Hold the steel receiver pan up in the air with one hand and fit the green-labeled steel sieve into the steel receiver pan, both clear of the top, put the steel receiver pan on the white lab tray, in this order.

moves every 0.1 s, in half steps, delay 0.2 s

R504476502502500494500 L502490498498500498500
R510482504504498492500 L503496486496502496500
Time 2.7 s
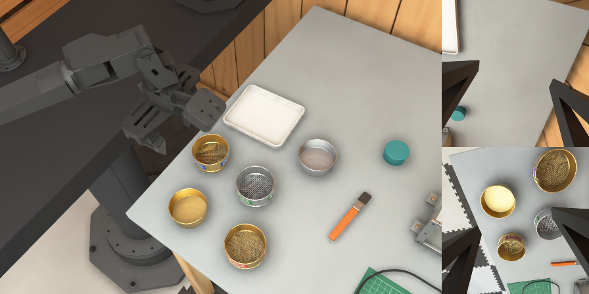C557 R468654351498600499560502580066 L539644437499600501561500580066

R520492509503494486500 L507504470494504494494
R539500517507490476500 L508520442492508492500
R553506522509486466500 L507536414490514490495
R563508528510482458500 L506546390488518488500
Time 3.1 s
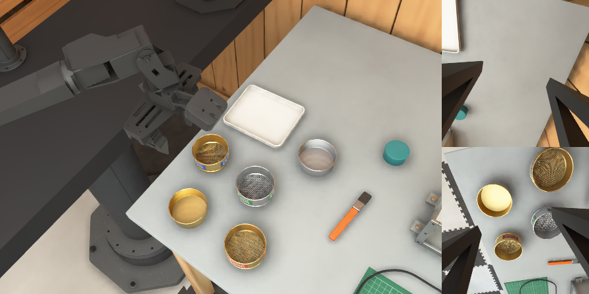C557 R471655352503600501558498581066 L540646434500600500562500579060

R567504531512480454500 L507552376485522487495
R569496533512480452500 L505552368483522485500
R569484535512480450500 L505552368483524485490
R565476534510480450500 L505550366483524485500
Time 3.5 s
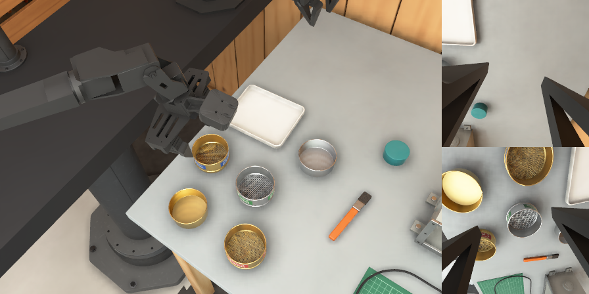C557 R480663356521597507548483586066 L540656417505600494570501571050

R563472536508480450500 L505550366483524485500
R559466536508480450500 L507550366483524485500
R557462536508482450500 L507552368483524485500
R553460534508482450500 L507556376483520487500
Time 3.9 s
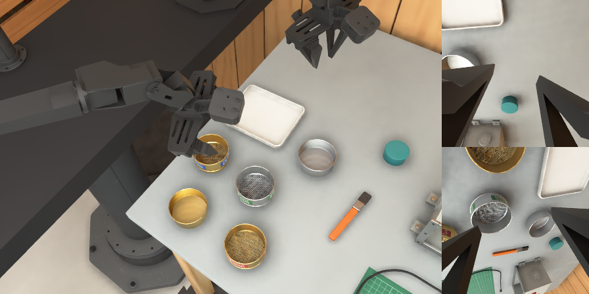C557 R489667360539591513535472589066 L540665400510599487578500563040

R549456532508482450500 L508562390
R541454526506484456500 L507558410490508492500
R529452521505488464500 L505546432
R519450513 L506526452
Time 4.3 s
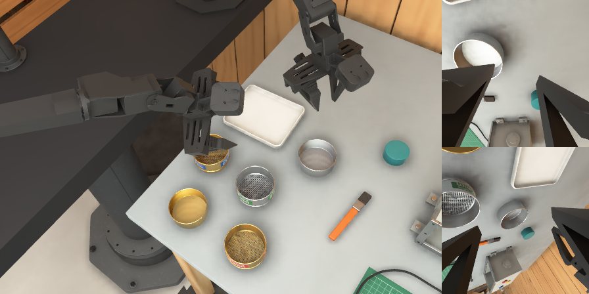C557 R496669365557579521518463591066 L540676382513597480584500555040

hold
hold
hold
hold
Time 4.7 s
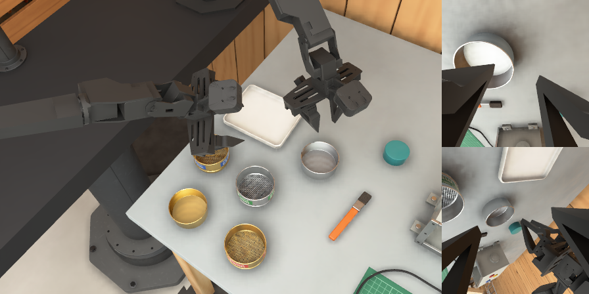C557 R499669366563574524512461591066 L540683376514597480584499554040

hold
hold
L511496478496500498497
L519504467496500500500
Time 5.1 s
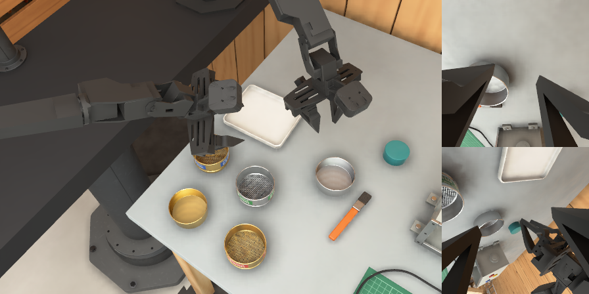C557 R499669366563574524512461591066 L540683376514597479584499554040

L534514449496500502487
L546520436494500504500
L555524430492500504500
L557528430
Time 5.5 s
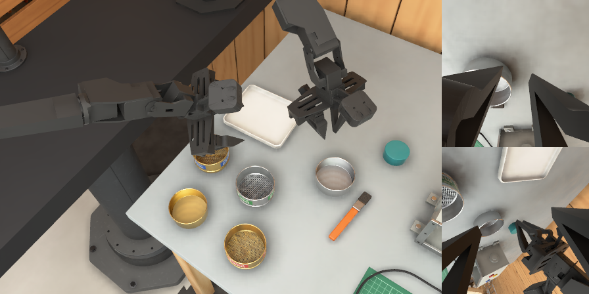C557 R499669366563574524512461591066 L543687370512597479585501553026

L546530438492498500500
L532532451
L519524467
L511512478494500498500
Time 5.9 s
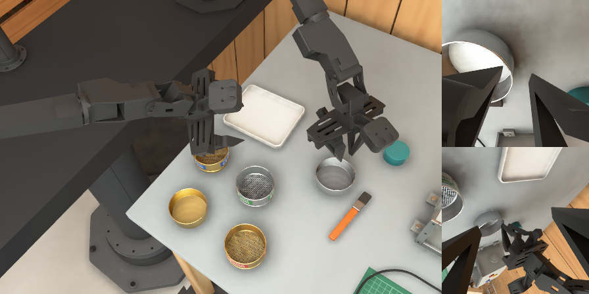C557 R499669366563574524512461591066 L550695362511597477584503554026

L509498484
L509488486494500498474
hold
hold
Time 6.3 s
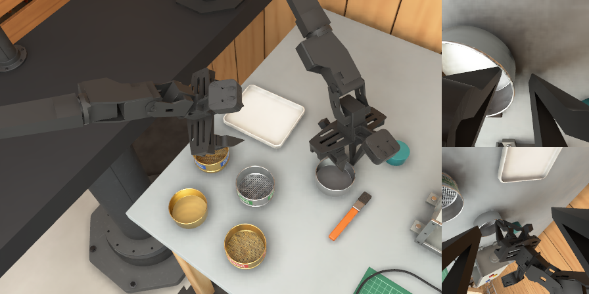C557 R499669366563574524512461591066 L551698361510597477584504554020

hold
L508482488
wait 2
R510452510503496484500 L509454486494500496500
R517450513503492476500 L509422484492500496500
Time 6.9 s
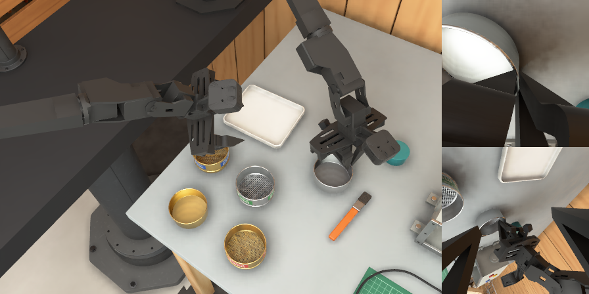C557 R499669366563574524512461591066 L551699361510597477584504554000

R523448521505488464500 L507380484
R525444525504486456500 L501336482
R523438529504484450500 L483312483
R519436529504484446500 L462314487490498494500
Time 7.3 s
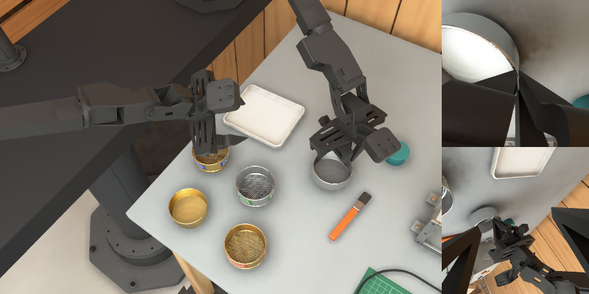C557 R501668368569567527504459591066 L550695361509597479584504554000

R513432528504484446500 L438324492494500494500
R507428526504484444500 L422336499496502496500
R503424518504486446500 L414338501
R495422518506488444500 L414336503
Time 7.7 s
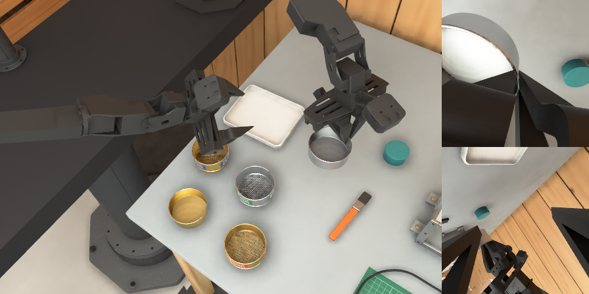C557 R503666372582546535484460590066 L543670361510597478584503555000

R485416525508488446500 L414332503
R483410521508490444500 L414332505
R477408515508490444500 L412336503
R470406509508492444500 L406342506
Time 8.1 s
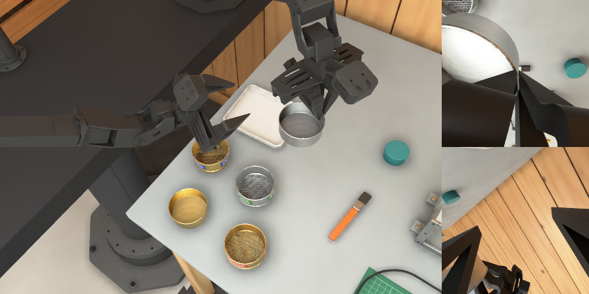C557 R501662374588524541468466588066 L529651362510597480584503555000

R464406505508492444500 L392360506
R458404502508494444500 L378378507
R450402500508494444500 L366400507
R444402496508496444500 L358418511492502498500
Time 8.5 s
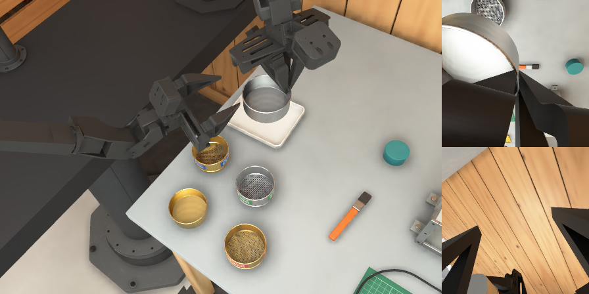C557 R496656375589499546455475586066 L513635363510597480583502555000

R436404494510498444500 L354434513
R430406491510498444500 L354450515
R424408489512498444500 L354464511496502498500
R417408485512498444500 L356476507
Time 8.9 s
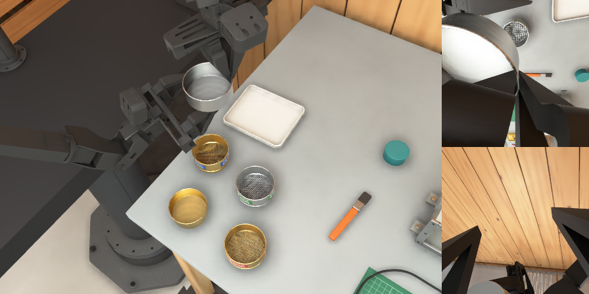C557 R487649374584475547448486585066 L489629364511597480584502555000

R411410481512500444500 L368488505
R409416479512500446500 L388502500496502500500
R423424483510500456500 L428508501494500500500
R446436488509500468500 L466502501490500500500
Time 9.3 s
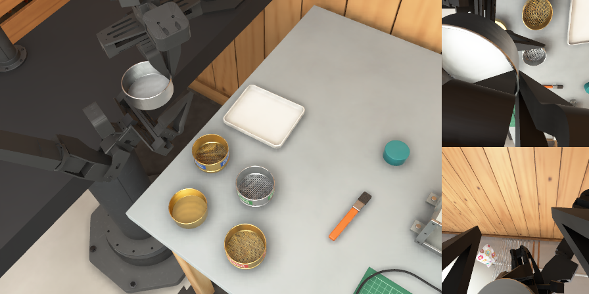C557 R474642371575451546446497584066 L467629366511597480584502554000

R468446493507500480500
hold
hold
hold
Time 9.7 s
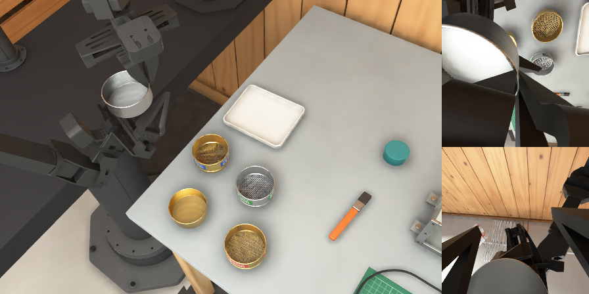C557 R468639369569443544446500584066 L463633366511597480584502554000

L492476504
L480486507492500500500
L466500509494500498500
L458512512
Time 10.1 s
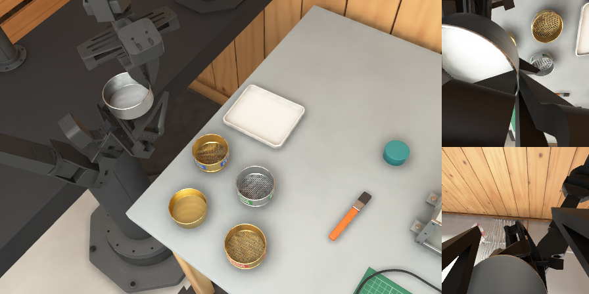C557 R468639369569443544446500584066 L462635366511597480584501555000

L458526512498502498500
L468536509500502498500
L482532505
L492528502
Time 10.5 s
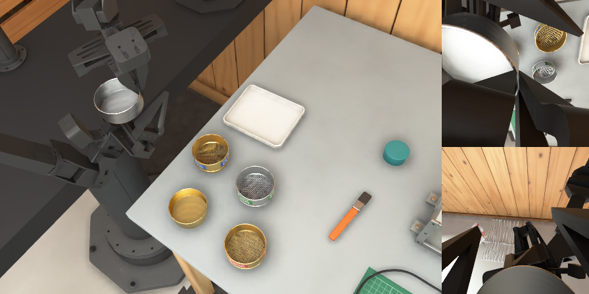C557 R468639369569443544446500584066 L456640368512597480584500554000

L500518500
L500512502
hold
R496456500504500490500 L500502502
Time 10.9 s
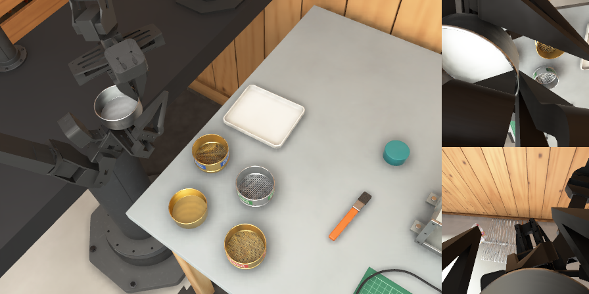C557 R467640369569443544446500584066 L455645368513597481584500554000

hold
hold
R496456502504500490496
hold
R496456500504500490496
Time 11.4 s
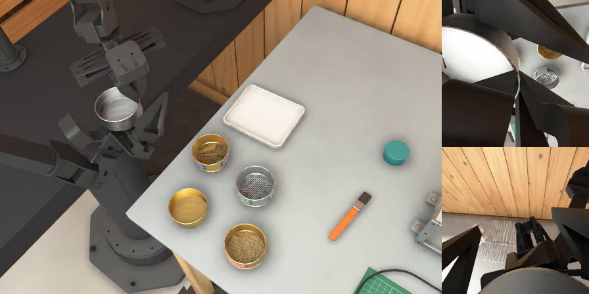C557 R467640369569443544446500584066 L455645368513597480584500554001

R496456498504500490496
R498456498504500490496
hold
R498456496504502490496
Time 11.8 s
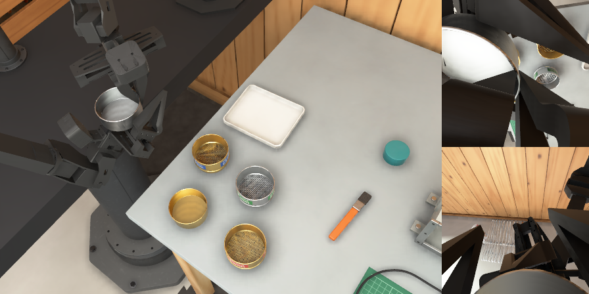C557 R467640369569443545446500584060 L455645368513597480584500554001

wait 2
L500498504500500500525
hold
R498456498
hold
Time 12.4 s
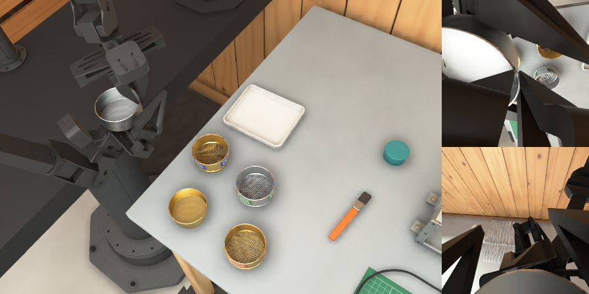C557 R467640369569443545446500584060 L455646368513597480584500554018

L498478500496500500500
L496452496492500502500
L494428496490502502500
L494410496
L494406498
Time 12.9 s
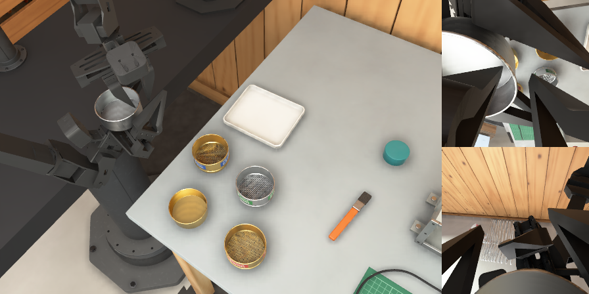C557 R467640369569443545446501584060 L455644369513597481584499554025

L496410500
L496424500
hold
hold
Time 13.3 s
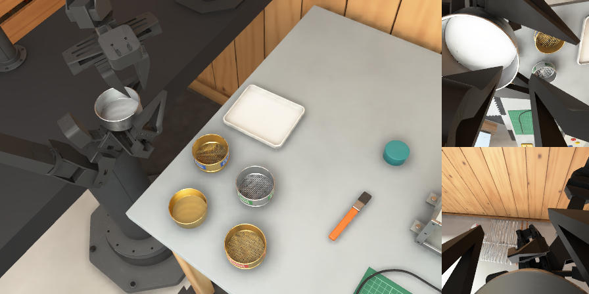C557 R467640369569443545446501584060 L455637369513597480584499554025

hold
hold
L512460496490500502503
L530464491488502502514
L566472486
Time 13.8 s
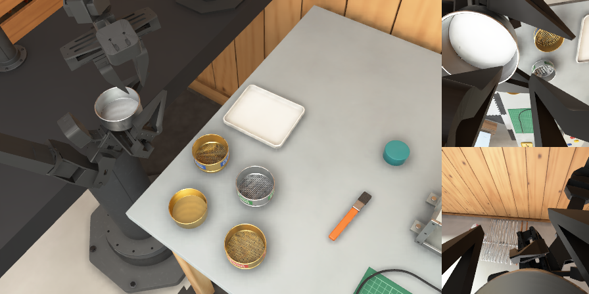C557 R467640369569443545446501584060 L455636369513597480584499554025

L597482482490498500500
L621496477
L627510473494496500500
L623530469
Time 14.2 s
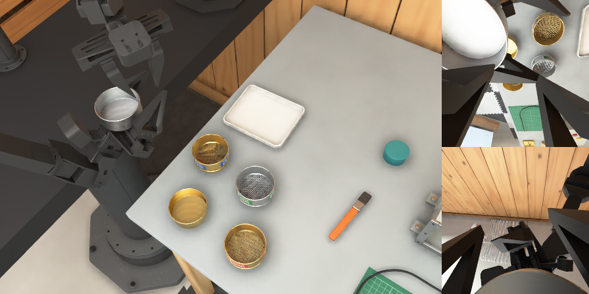C557 R467640369569443545446501584060 L462637367513597479585500552039

L615552470496498500500
L605578472
L595590476
L589590477
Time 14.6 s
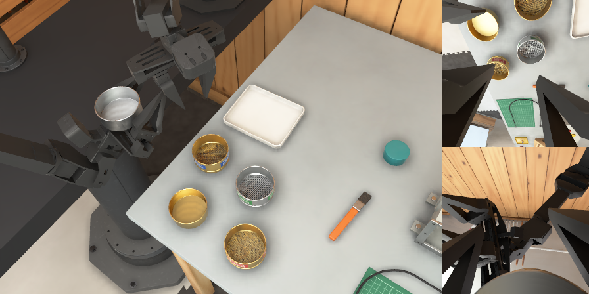C557 R467640369569443545446501584060 L484644362514597478584500554039

L587588477
L589584473496498500500
L589582471494498500500
L577588477496498500500
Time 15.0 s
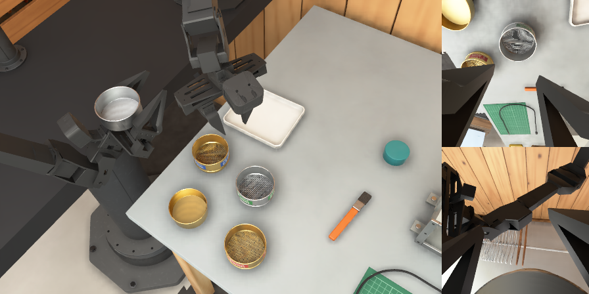C557 R467639369569443545446501584060 L499659358514597478584500553039

L560592486498498500500
L536580493
L516562495
L506534496498500498500
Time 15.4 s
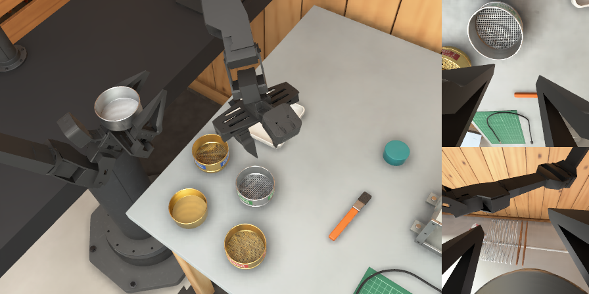C557 R467639369569443545446501584060 L511675356514597478584500555039

hold
hold
hold
L496510496498500502486
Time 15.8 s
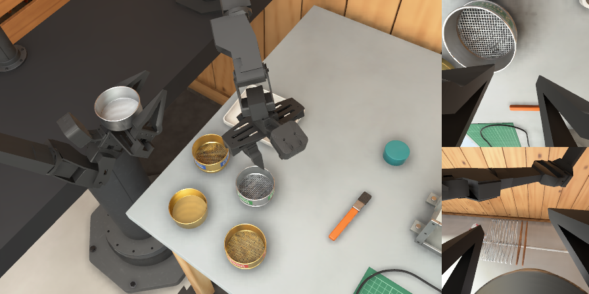C557 R467639369569443545446501584060 L512682356514597479584500555039

L494528494496502504500
L495544486
L499548478494502504500
L503540478494498502500
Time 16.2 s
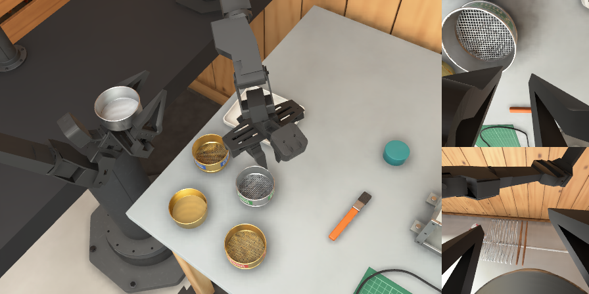C557 R467639369569443545446501584060 L512685356513597478584501554025

R498458498 L505522478
hold
L505492484494498500474
hold
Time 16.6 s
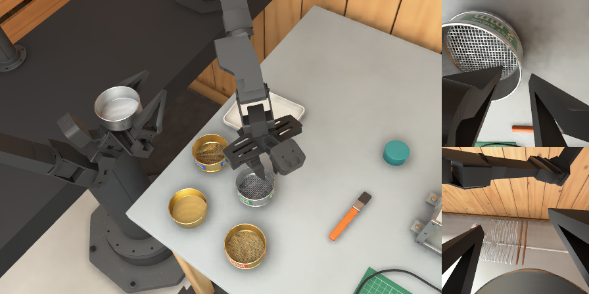C557 R467639369569443545446501584060 L511693355511597478584502554025

hold
hold
hold
hold
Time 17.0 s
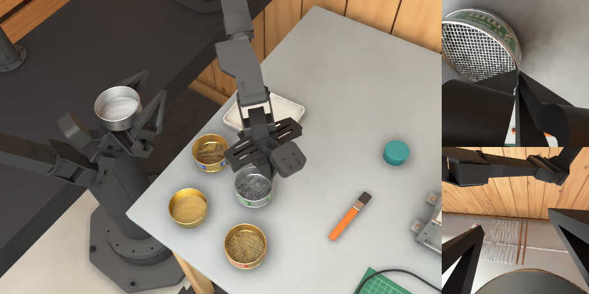C557 R467639369569443545446501584060 L511694354511597478584503555000

L505458486494500498500
L505428484492500498500
L503382484
L497334480486502499500
L485302481482500501500
L471296487480500505500
L456304496482500507500
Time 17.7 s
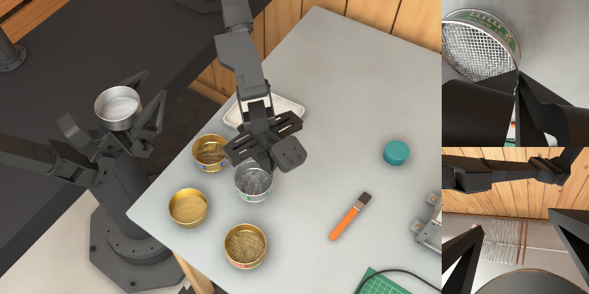C557 R467639369569443545446501584060 L511684355511597479584502555000

L444312502482502509500
L436316504480502511500
L432318507480502511500
L430320509480500511500
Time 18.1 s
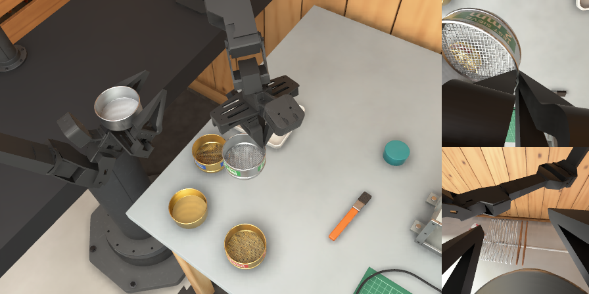C557 R467639369569443545446501584060 L505660356507597475583508555000

L430324513480502511500
L423334517482502511500
L415346523482502511500
L397370532
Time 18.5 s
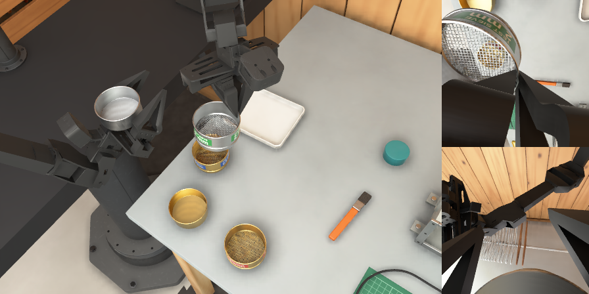C557 R467639369569443545446501584060 L494639358501596471583516554000

L381394536
L365422539490502502500
L361448541
L373474541
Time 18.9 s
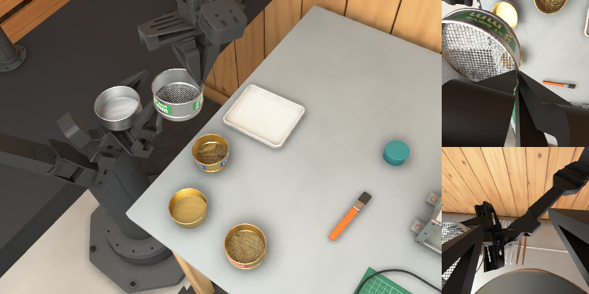C557 R467639369569443545446501584060 L479625362497594467582521554000

L395492534492502500500
L431504523
L466508511
L490498506
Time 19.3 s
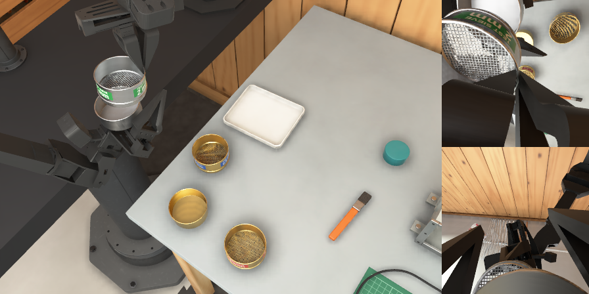C557 R467639369569443545446501584060 L460625367497595468582521553000

hold
L502472502
hold
L502468502
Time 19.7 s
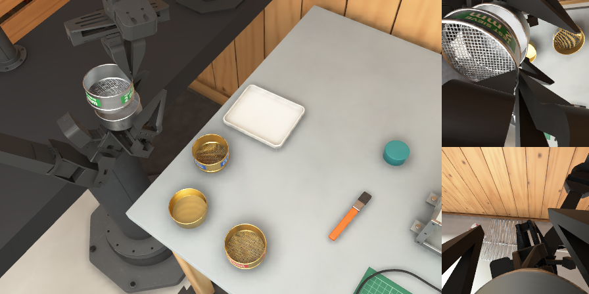C557 R467639369569443545446501584060 L455630368497595468582521553000

L504478502
L504488504492500500500
L506492504
L510490504492502498500
L512484508494502498500
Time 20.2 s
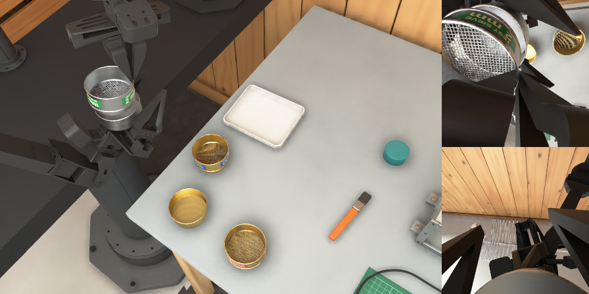C557 R467639369569443545446501584060 L455632368497595468582521553000

L516478509496500496500
L512476508496500496500
L514478503498498494500
L512484500500498492500
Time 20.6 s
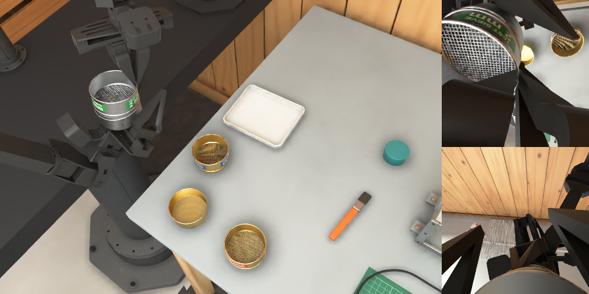C557 R467639370569443545446501584060 L456635369498595468583520552000

L512488496504498490500
L512492492504498488500
L510494490506498488500
L506494490504498488500
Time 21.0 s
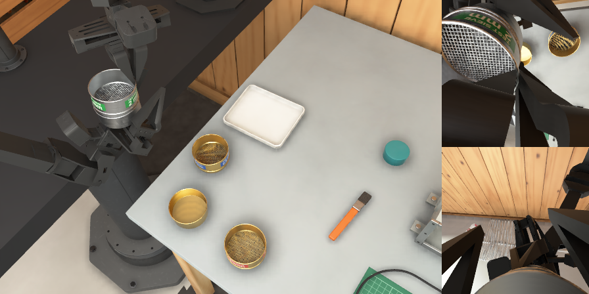C557 R467639370568443545446501584060 L455634370501595470583516553000

L504492490504500488500
hold
hold
hold
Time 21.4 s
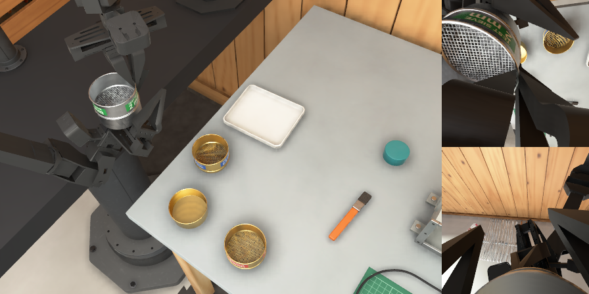C557 R467639370569443545446501584060 L455635369507596474584509553000

L502492496498500498530
hold
hold
hold
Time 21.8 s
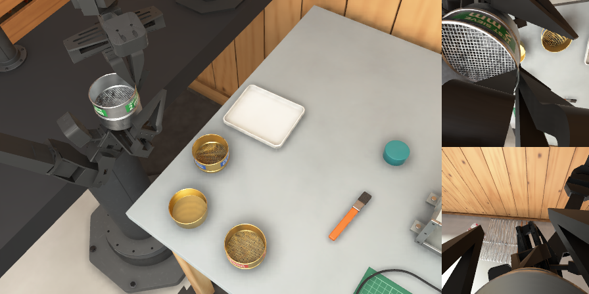C557 R467639369569443545446501584060 L456635369508596475584507553018

L500486496496500502504
L496484498496502508500
L492482498497504516510
L492478498497504526500
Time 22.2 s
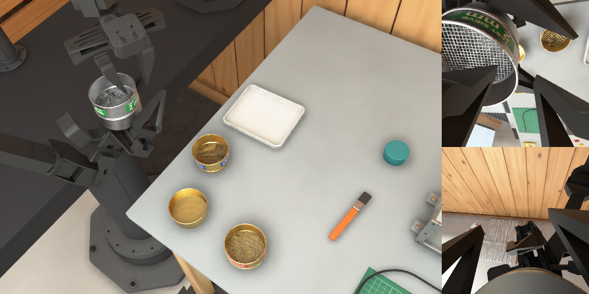C557 R467639369569443545446501584060 L456636369508596475584507553034

L496472500497504534511
L498464500496504540500
L498456500494504546511
L496452500492504548500
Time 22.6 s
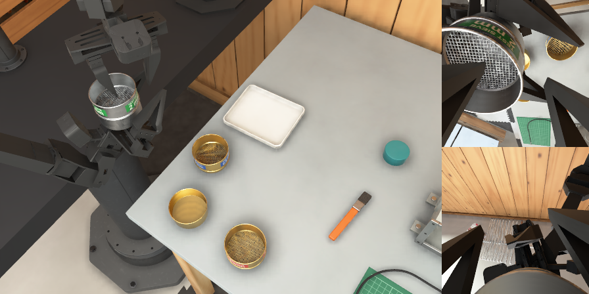C557 R467639369569443545446501584060 L454637369495597477584517551055

L496456500490502548500
L496462502486502547500
L498466502478500545500
L500470504472500543500
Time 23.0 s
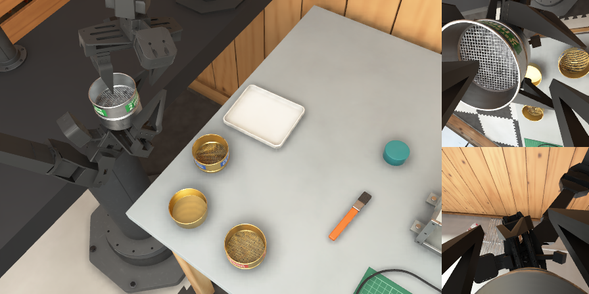C557 R467639369569443545446501584060 L454635368470593478579537549066

L502470504470498541500
L504470504470496541500
L506470506470496541500
L508470506470494541500
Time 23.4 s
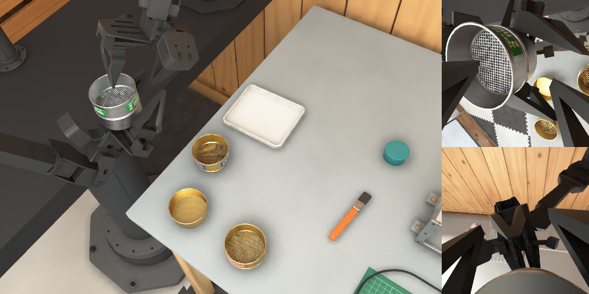C557 R467639369569443545446501584060 L454635369450581469569559542066

L510472506469494539500
L510484506473494539500
L508492506479496537500
L506492504483496533500
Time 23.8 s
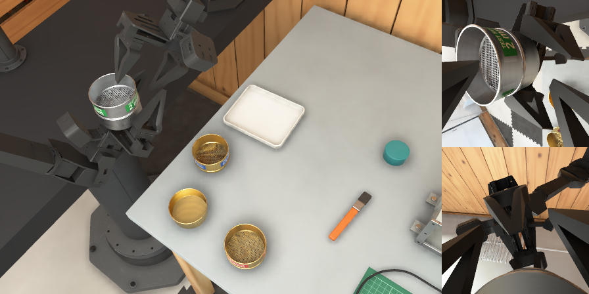C557 R467639369569443545446501584060 L455635370435563458554578533066

L504490502487496525500
L502492502493498516500
hold
hold
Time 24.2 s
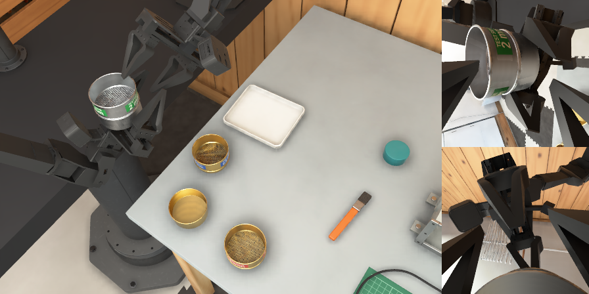C557 R467639369569443545446501584060 L456636371427548452541588526066

hold
L500500490496500506500
L495508480492500512500
L481512467487500519500
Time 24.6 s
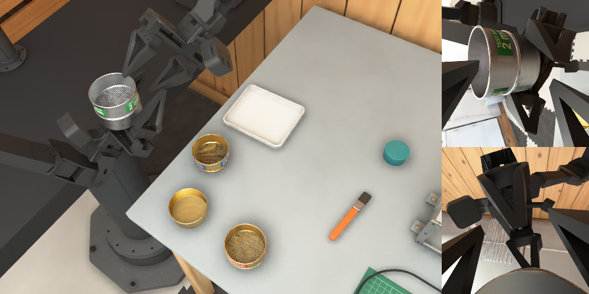C557 R467639369569443545446501584060 L456636371425546452539589526066

L470508457483498525500
L469500465481498531500
L473490481479498533500
L484482493479498535500
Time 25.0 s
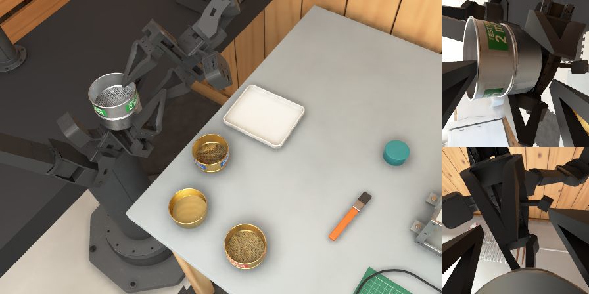C557 R467639369569443545446501584060 L453639366422537449530593521066

L492480498479498537500
L498478498479498537500
L504478500479498535500
L506478500479496535500
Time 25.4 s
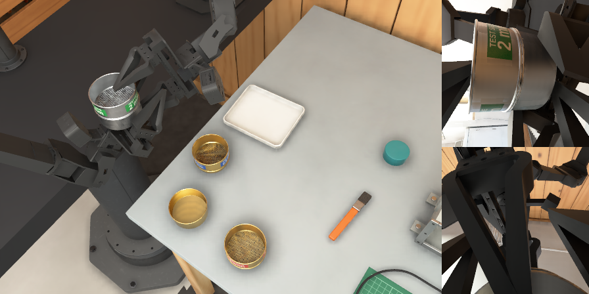C557 R467639369569443545446501584060 L450638365417516447513599509066

L508480500479496533500
L506482500481496529500
L506484502485498523500
hold
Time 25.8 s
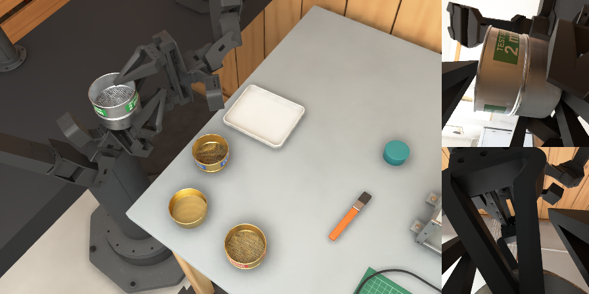C557 R467639369569443545446501584060 L450636365416495445496600499066

hold
hold
hold
L502484500496498504497
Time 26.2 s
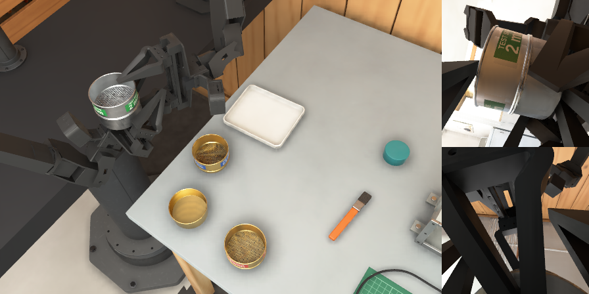C557 R467639369569443545446501584060 L451636365417488445489599495066

hold
L502484500496498502497
hold
L502482498494500502497
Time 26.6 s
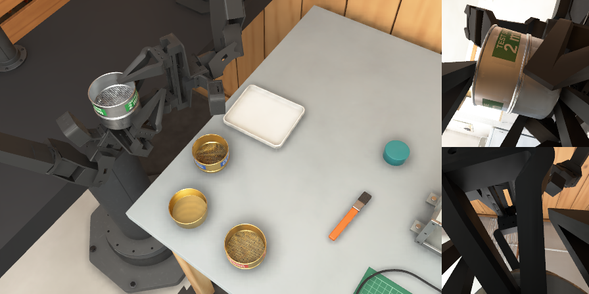C557 R467639370568442545446501584060 L451636365418488445488599495061

hold
L502482498494500502497
hold
hold
hold
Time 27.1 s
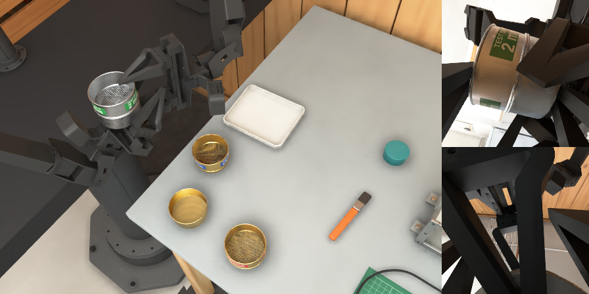C557 R467638370568442545446501584060 L451636365417487445488599495059

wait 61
R500468494504500492510
hold
hold
R500468496504500494500
hold
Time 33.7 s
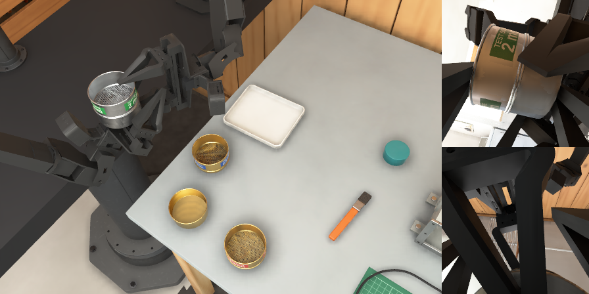C557 R467638370568442545446501584066 L451636365417487445488599495059

hold
R500470496 L502476498
R496474494 L502454496494498500500
R490482492 L502428494492498498500
R484492491502500496500 L502396494
R480504491 L508374500486498495500
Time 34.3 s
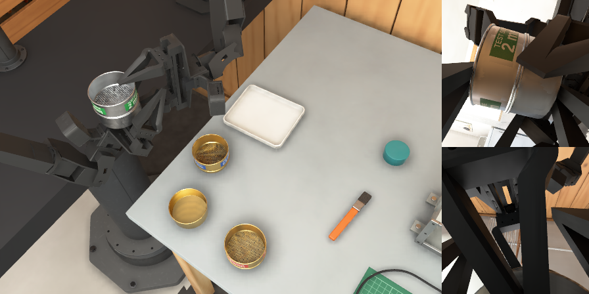C557 R467638369568442544446501584066 L451636365418488445487599496059

R480510491500500498500 L525374513486500495500
R480512491 L551390528488502490500
R484512493 L586420543493502486500
R488506494 L610446554497504482500
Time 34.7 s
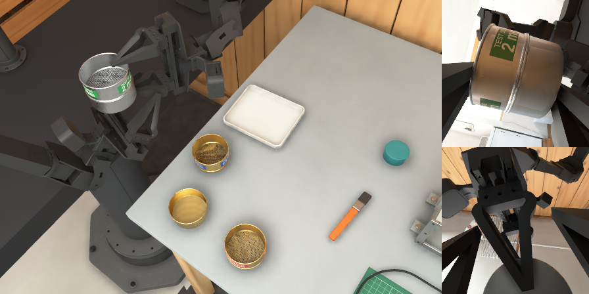C557 R464640368568441544446501584066 L453623366417489445490599496059

R492500496500500498500 L620462562497504480500
L620478564499506478500
L614496562499508476500
L606520558503508474500
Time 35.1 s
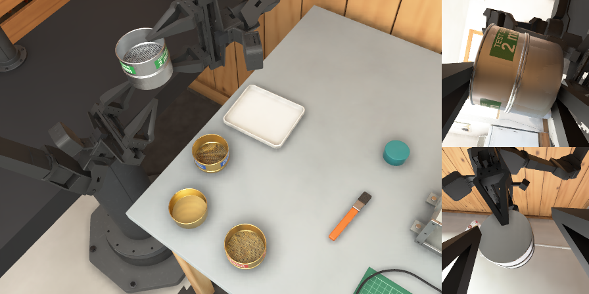C557 R462642367568442545446502584066 L471620375415499447499600500059

R498492498 L598550550505508472500
L590580543509510472500
L581602535511510472500
L577608533511508472500
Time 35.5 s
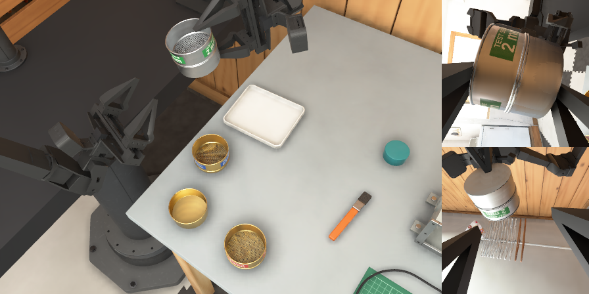C557 R462642367568442545446502584066 L488629383414514451513599505059

L575606531511508470500
L575604529509508470500
L579604527509508470500
L577602525509508472500
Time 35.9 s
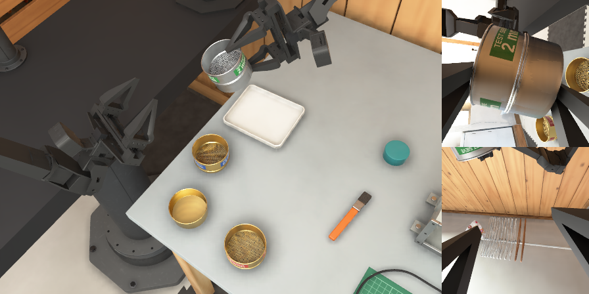C557 R462642367568442545446502584066 L499648389415531457528595512059

L569600521509506474500
L557594516505506478500
L538576505501502486500
L524554497
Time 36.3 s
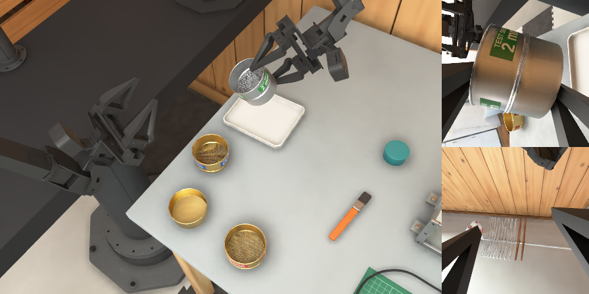C557 R462642367568442545446502584066 L509666394418544463541590517059

L514528491
hold
hold
hold
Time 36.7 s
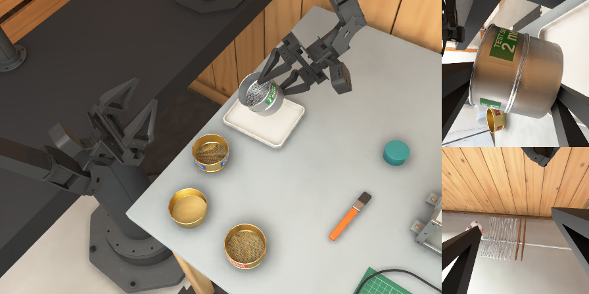C557 R462642367568442545446502584066 L511674395419547464543588518059

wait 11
L508494494
L500506496498500496500
L492522500500500494500
L482540507502502494500
L474550511506504492500
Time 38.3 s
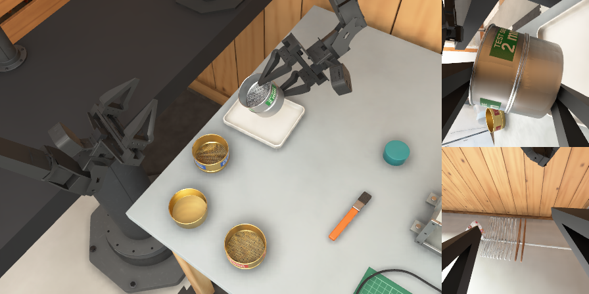C557 R462642367568442545446502584066 L512674394419547464544588517059

L480544509506502488500
L492530502505500484500
L502520498503500482500
L506512496503500480500
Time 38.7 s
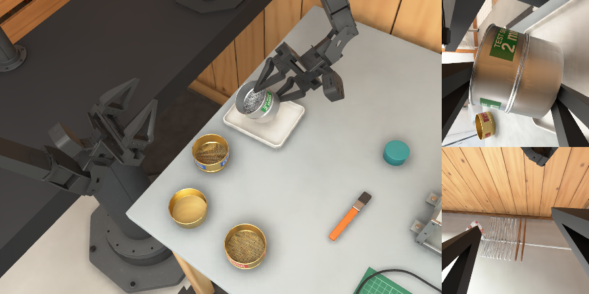C557 R462642367568442545446502584066 L509682396422552466548585520059

L506506494503500478500
L502502492505500476508
L498494490503502474500
L498490488503502474500
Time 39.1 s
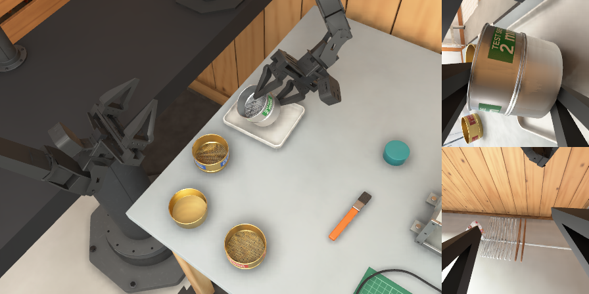C557 R462642367568442545446502584066 L510687396427561468556579524056

L498490488503502474500
L498494490503500476500
L496506494501500484500
L496514498502502492500
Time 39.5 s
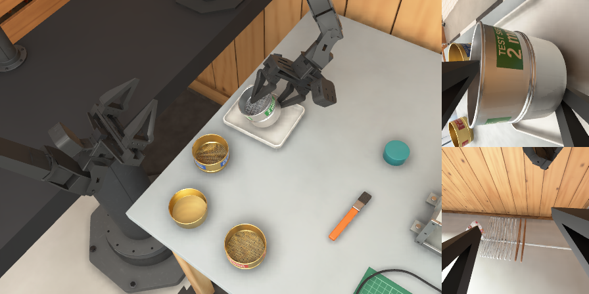C557 R462642367568442545446502584066 L509689396435571472565571528066

L498510498
hold
L498502496
hold
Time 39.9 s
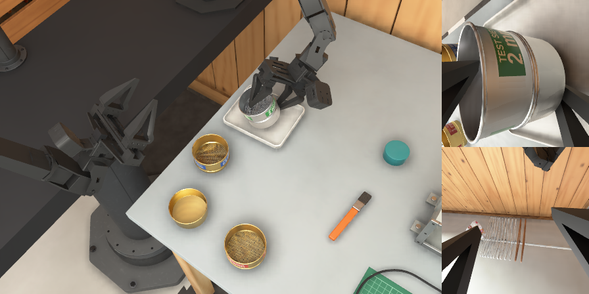C557 R462642367568442545446502584066 L508692396438574473568567529066

hold
L500498496498500498500
L500500496
L500504496
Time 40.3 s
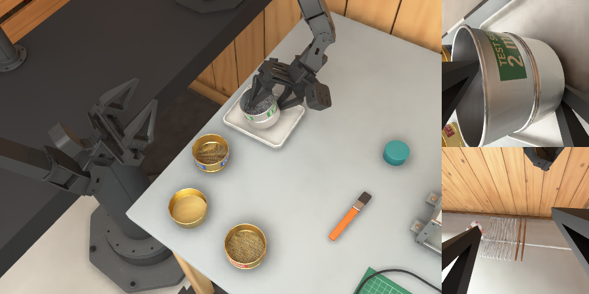C557 R462642367568442545446502584066 L508692396438574474568567529066

L498506496
hold
hold
L506496498
L516486497496500498500
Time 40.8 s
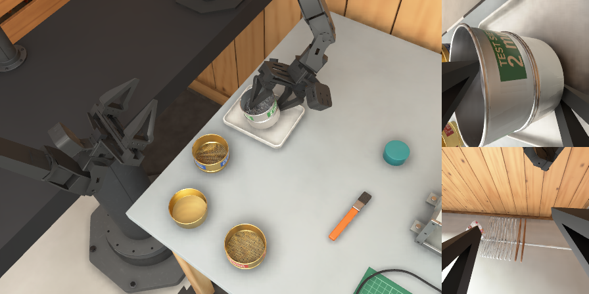C557 R462642367568442545446502584066 L508693396439574473568567530065

L524482499
L532482501
L536482501
L536478501
L538462503494500496500
L546440506
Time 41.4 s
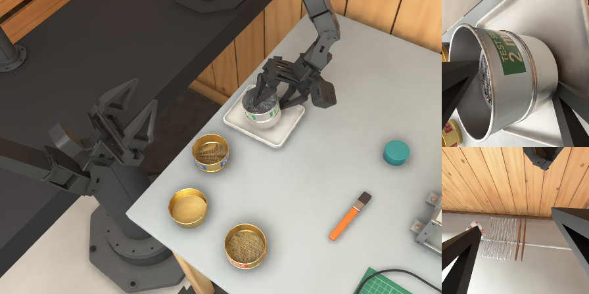C557 R462642367568442545446502584066 L512692397438574473568567530066

L559404514492500494500
L565374524
L558366542492500492500
L544376556494500494500
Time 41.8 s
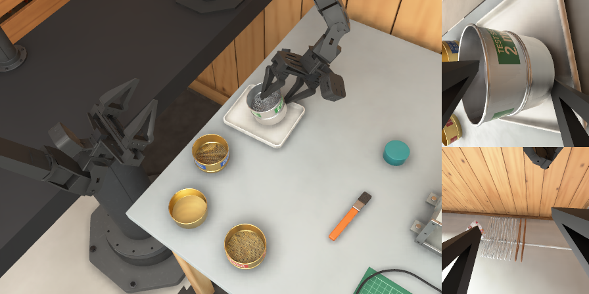C557 R462642367568442545446502584066 L517686400438574473567568530066

L532400553
L520424543
L511450526
hold
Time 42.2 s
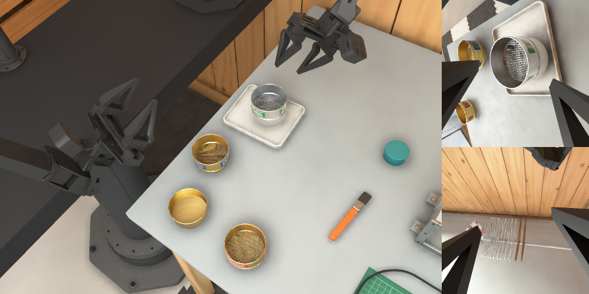C557 R462642367568442545446502584066 L524669409439574472568567529066

hold
L502480502
hold
hold
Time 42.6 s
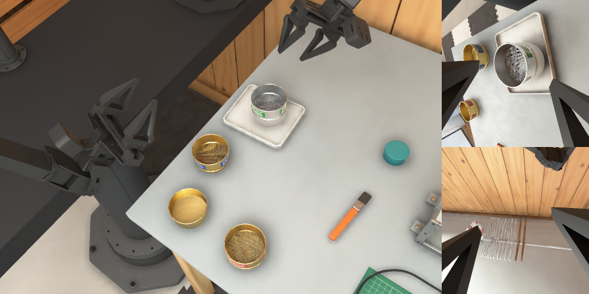C557 R462642367568442545446502584066 L525667411439574472568567529066

hold
hold
hold
hold
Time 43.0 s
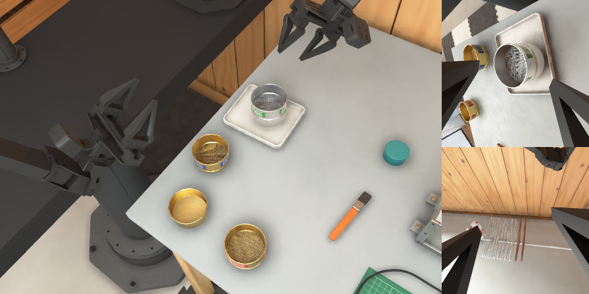C557 R462642367568442545446502584066 L525667411439574472568567529066

hold
hold
hold
hold
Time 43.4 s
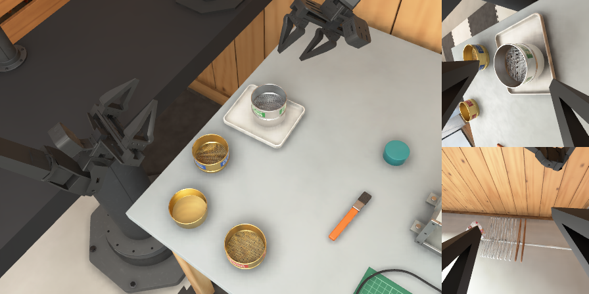C557 R462642367568442545446502584066 L525667411439574472568567529066

done
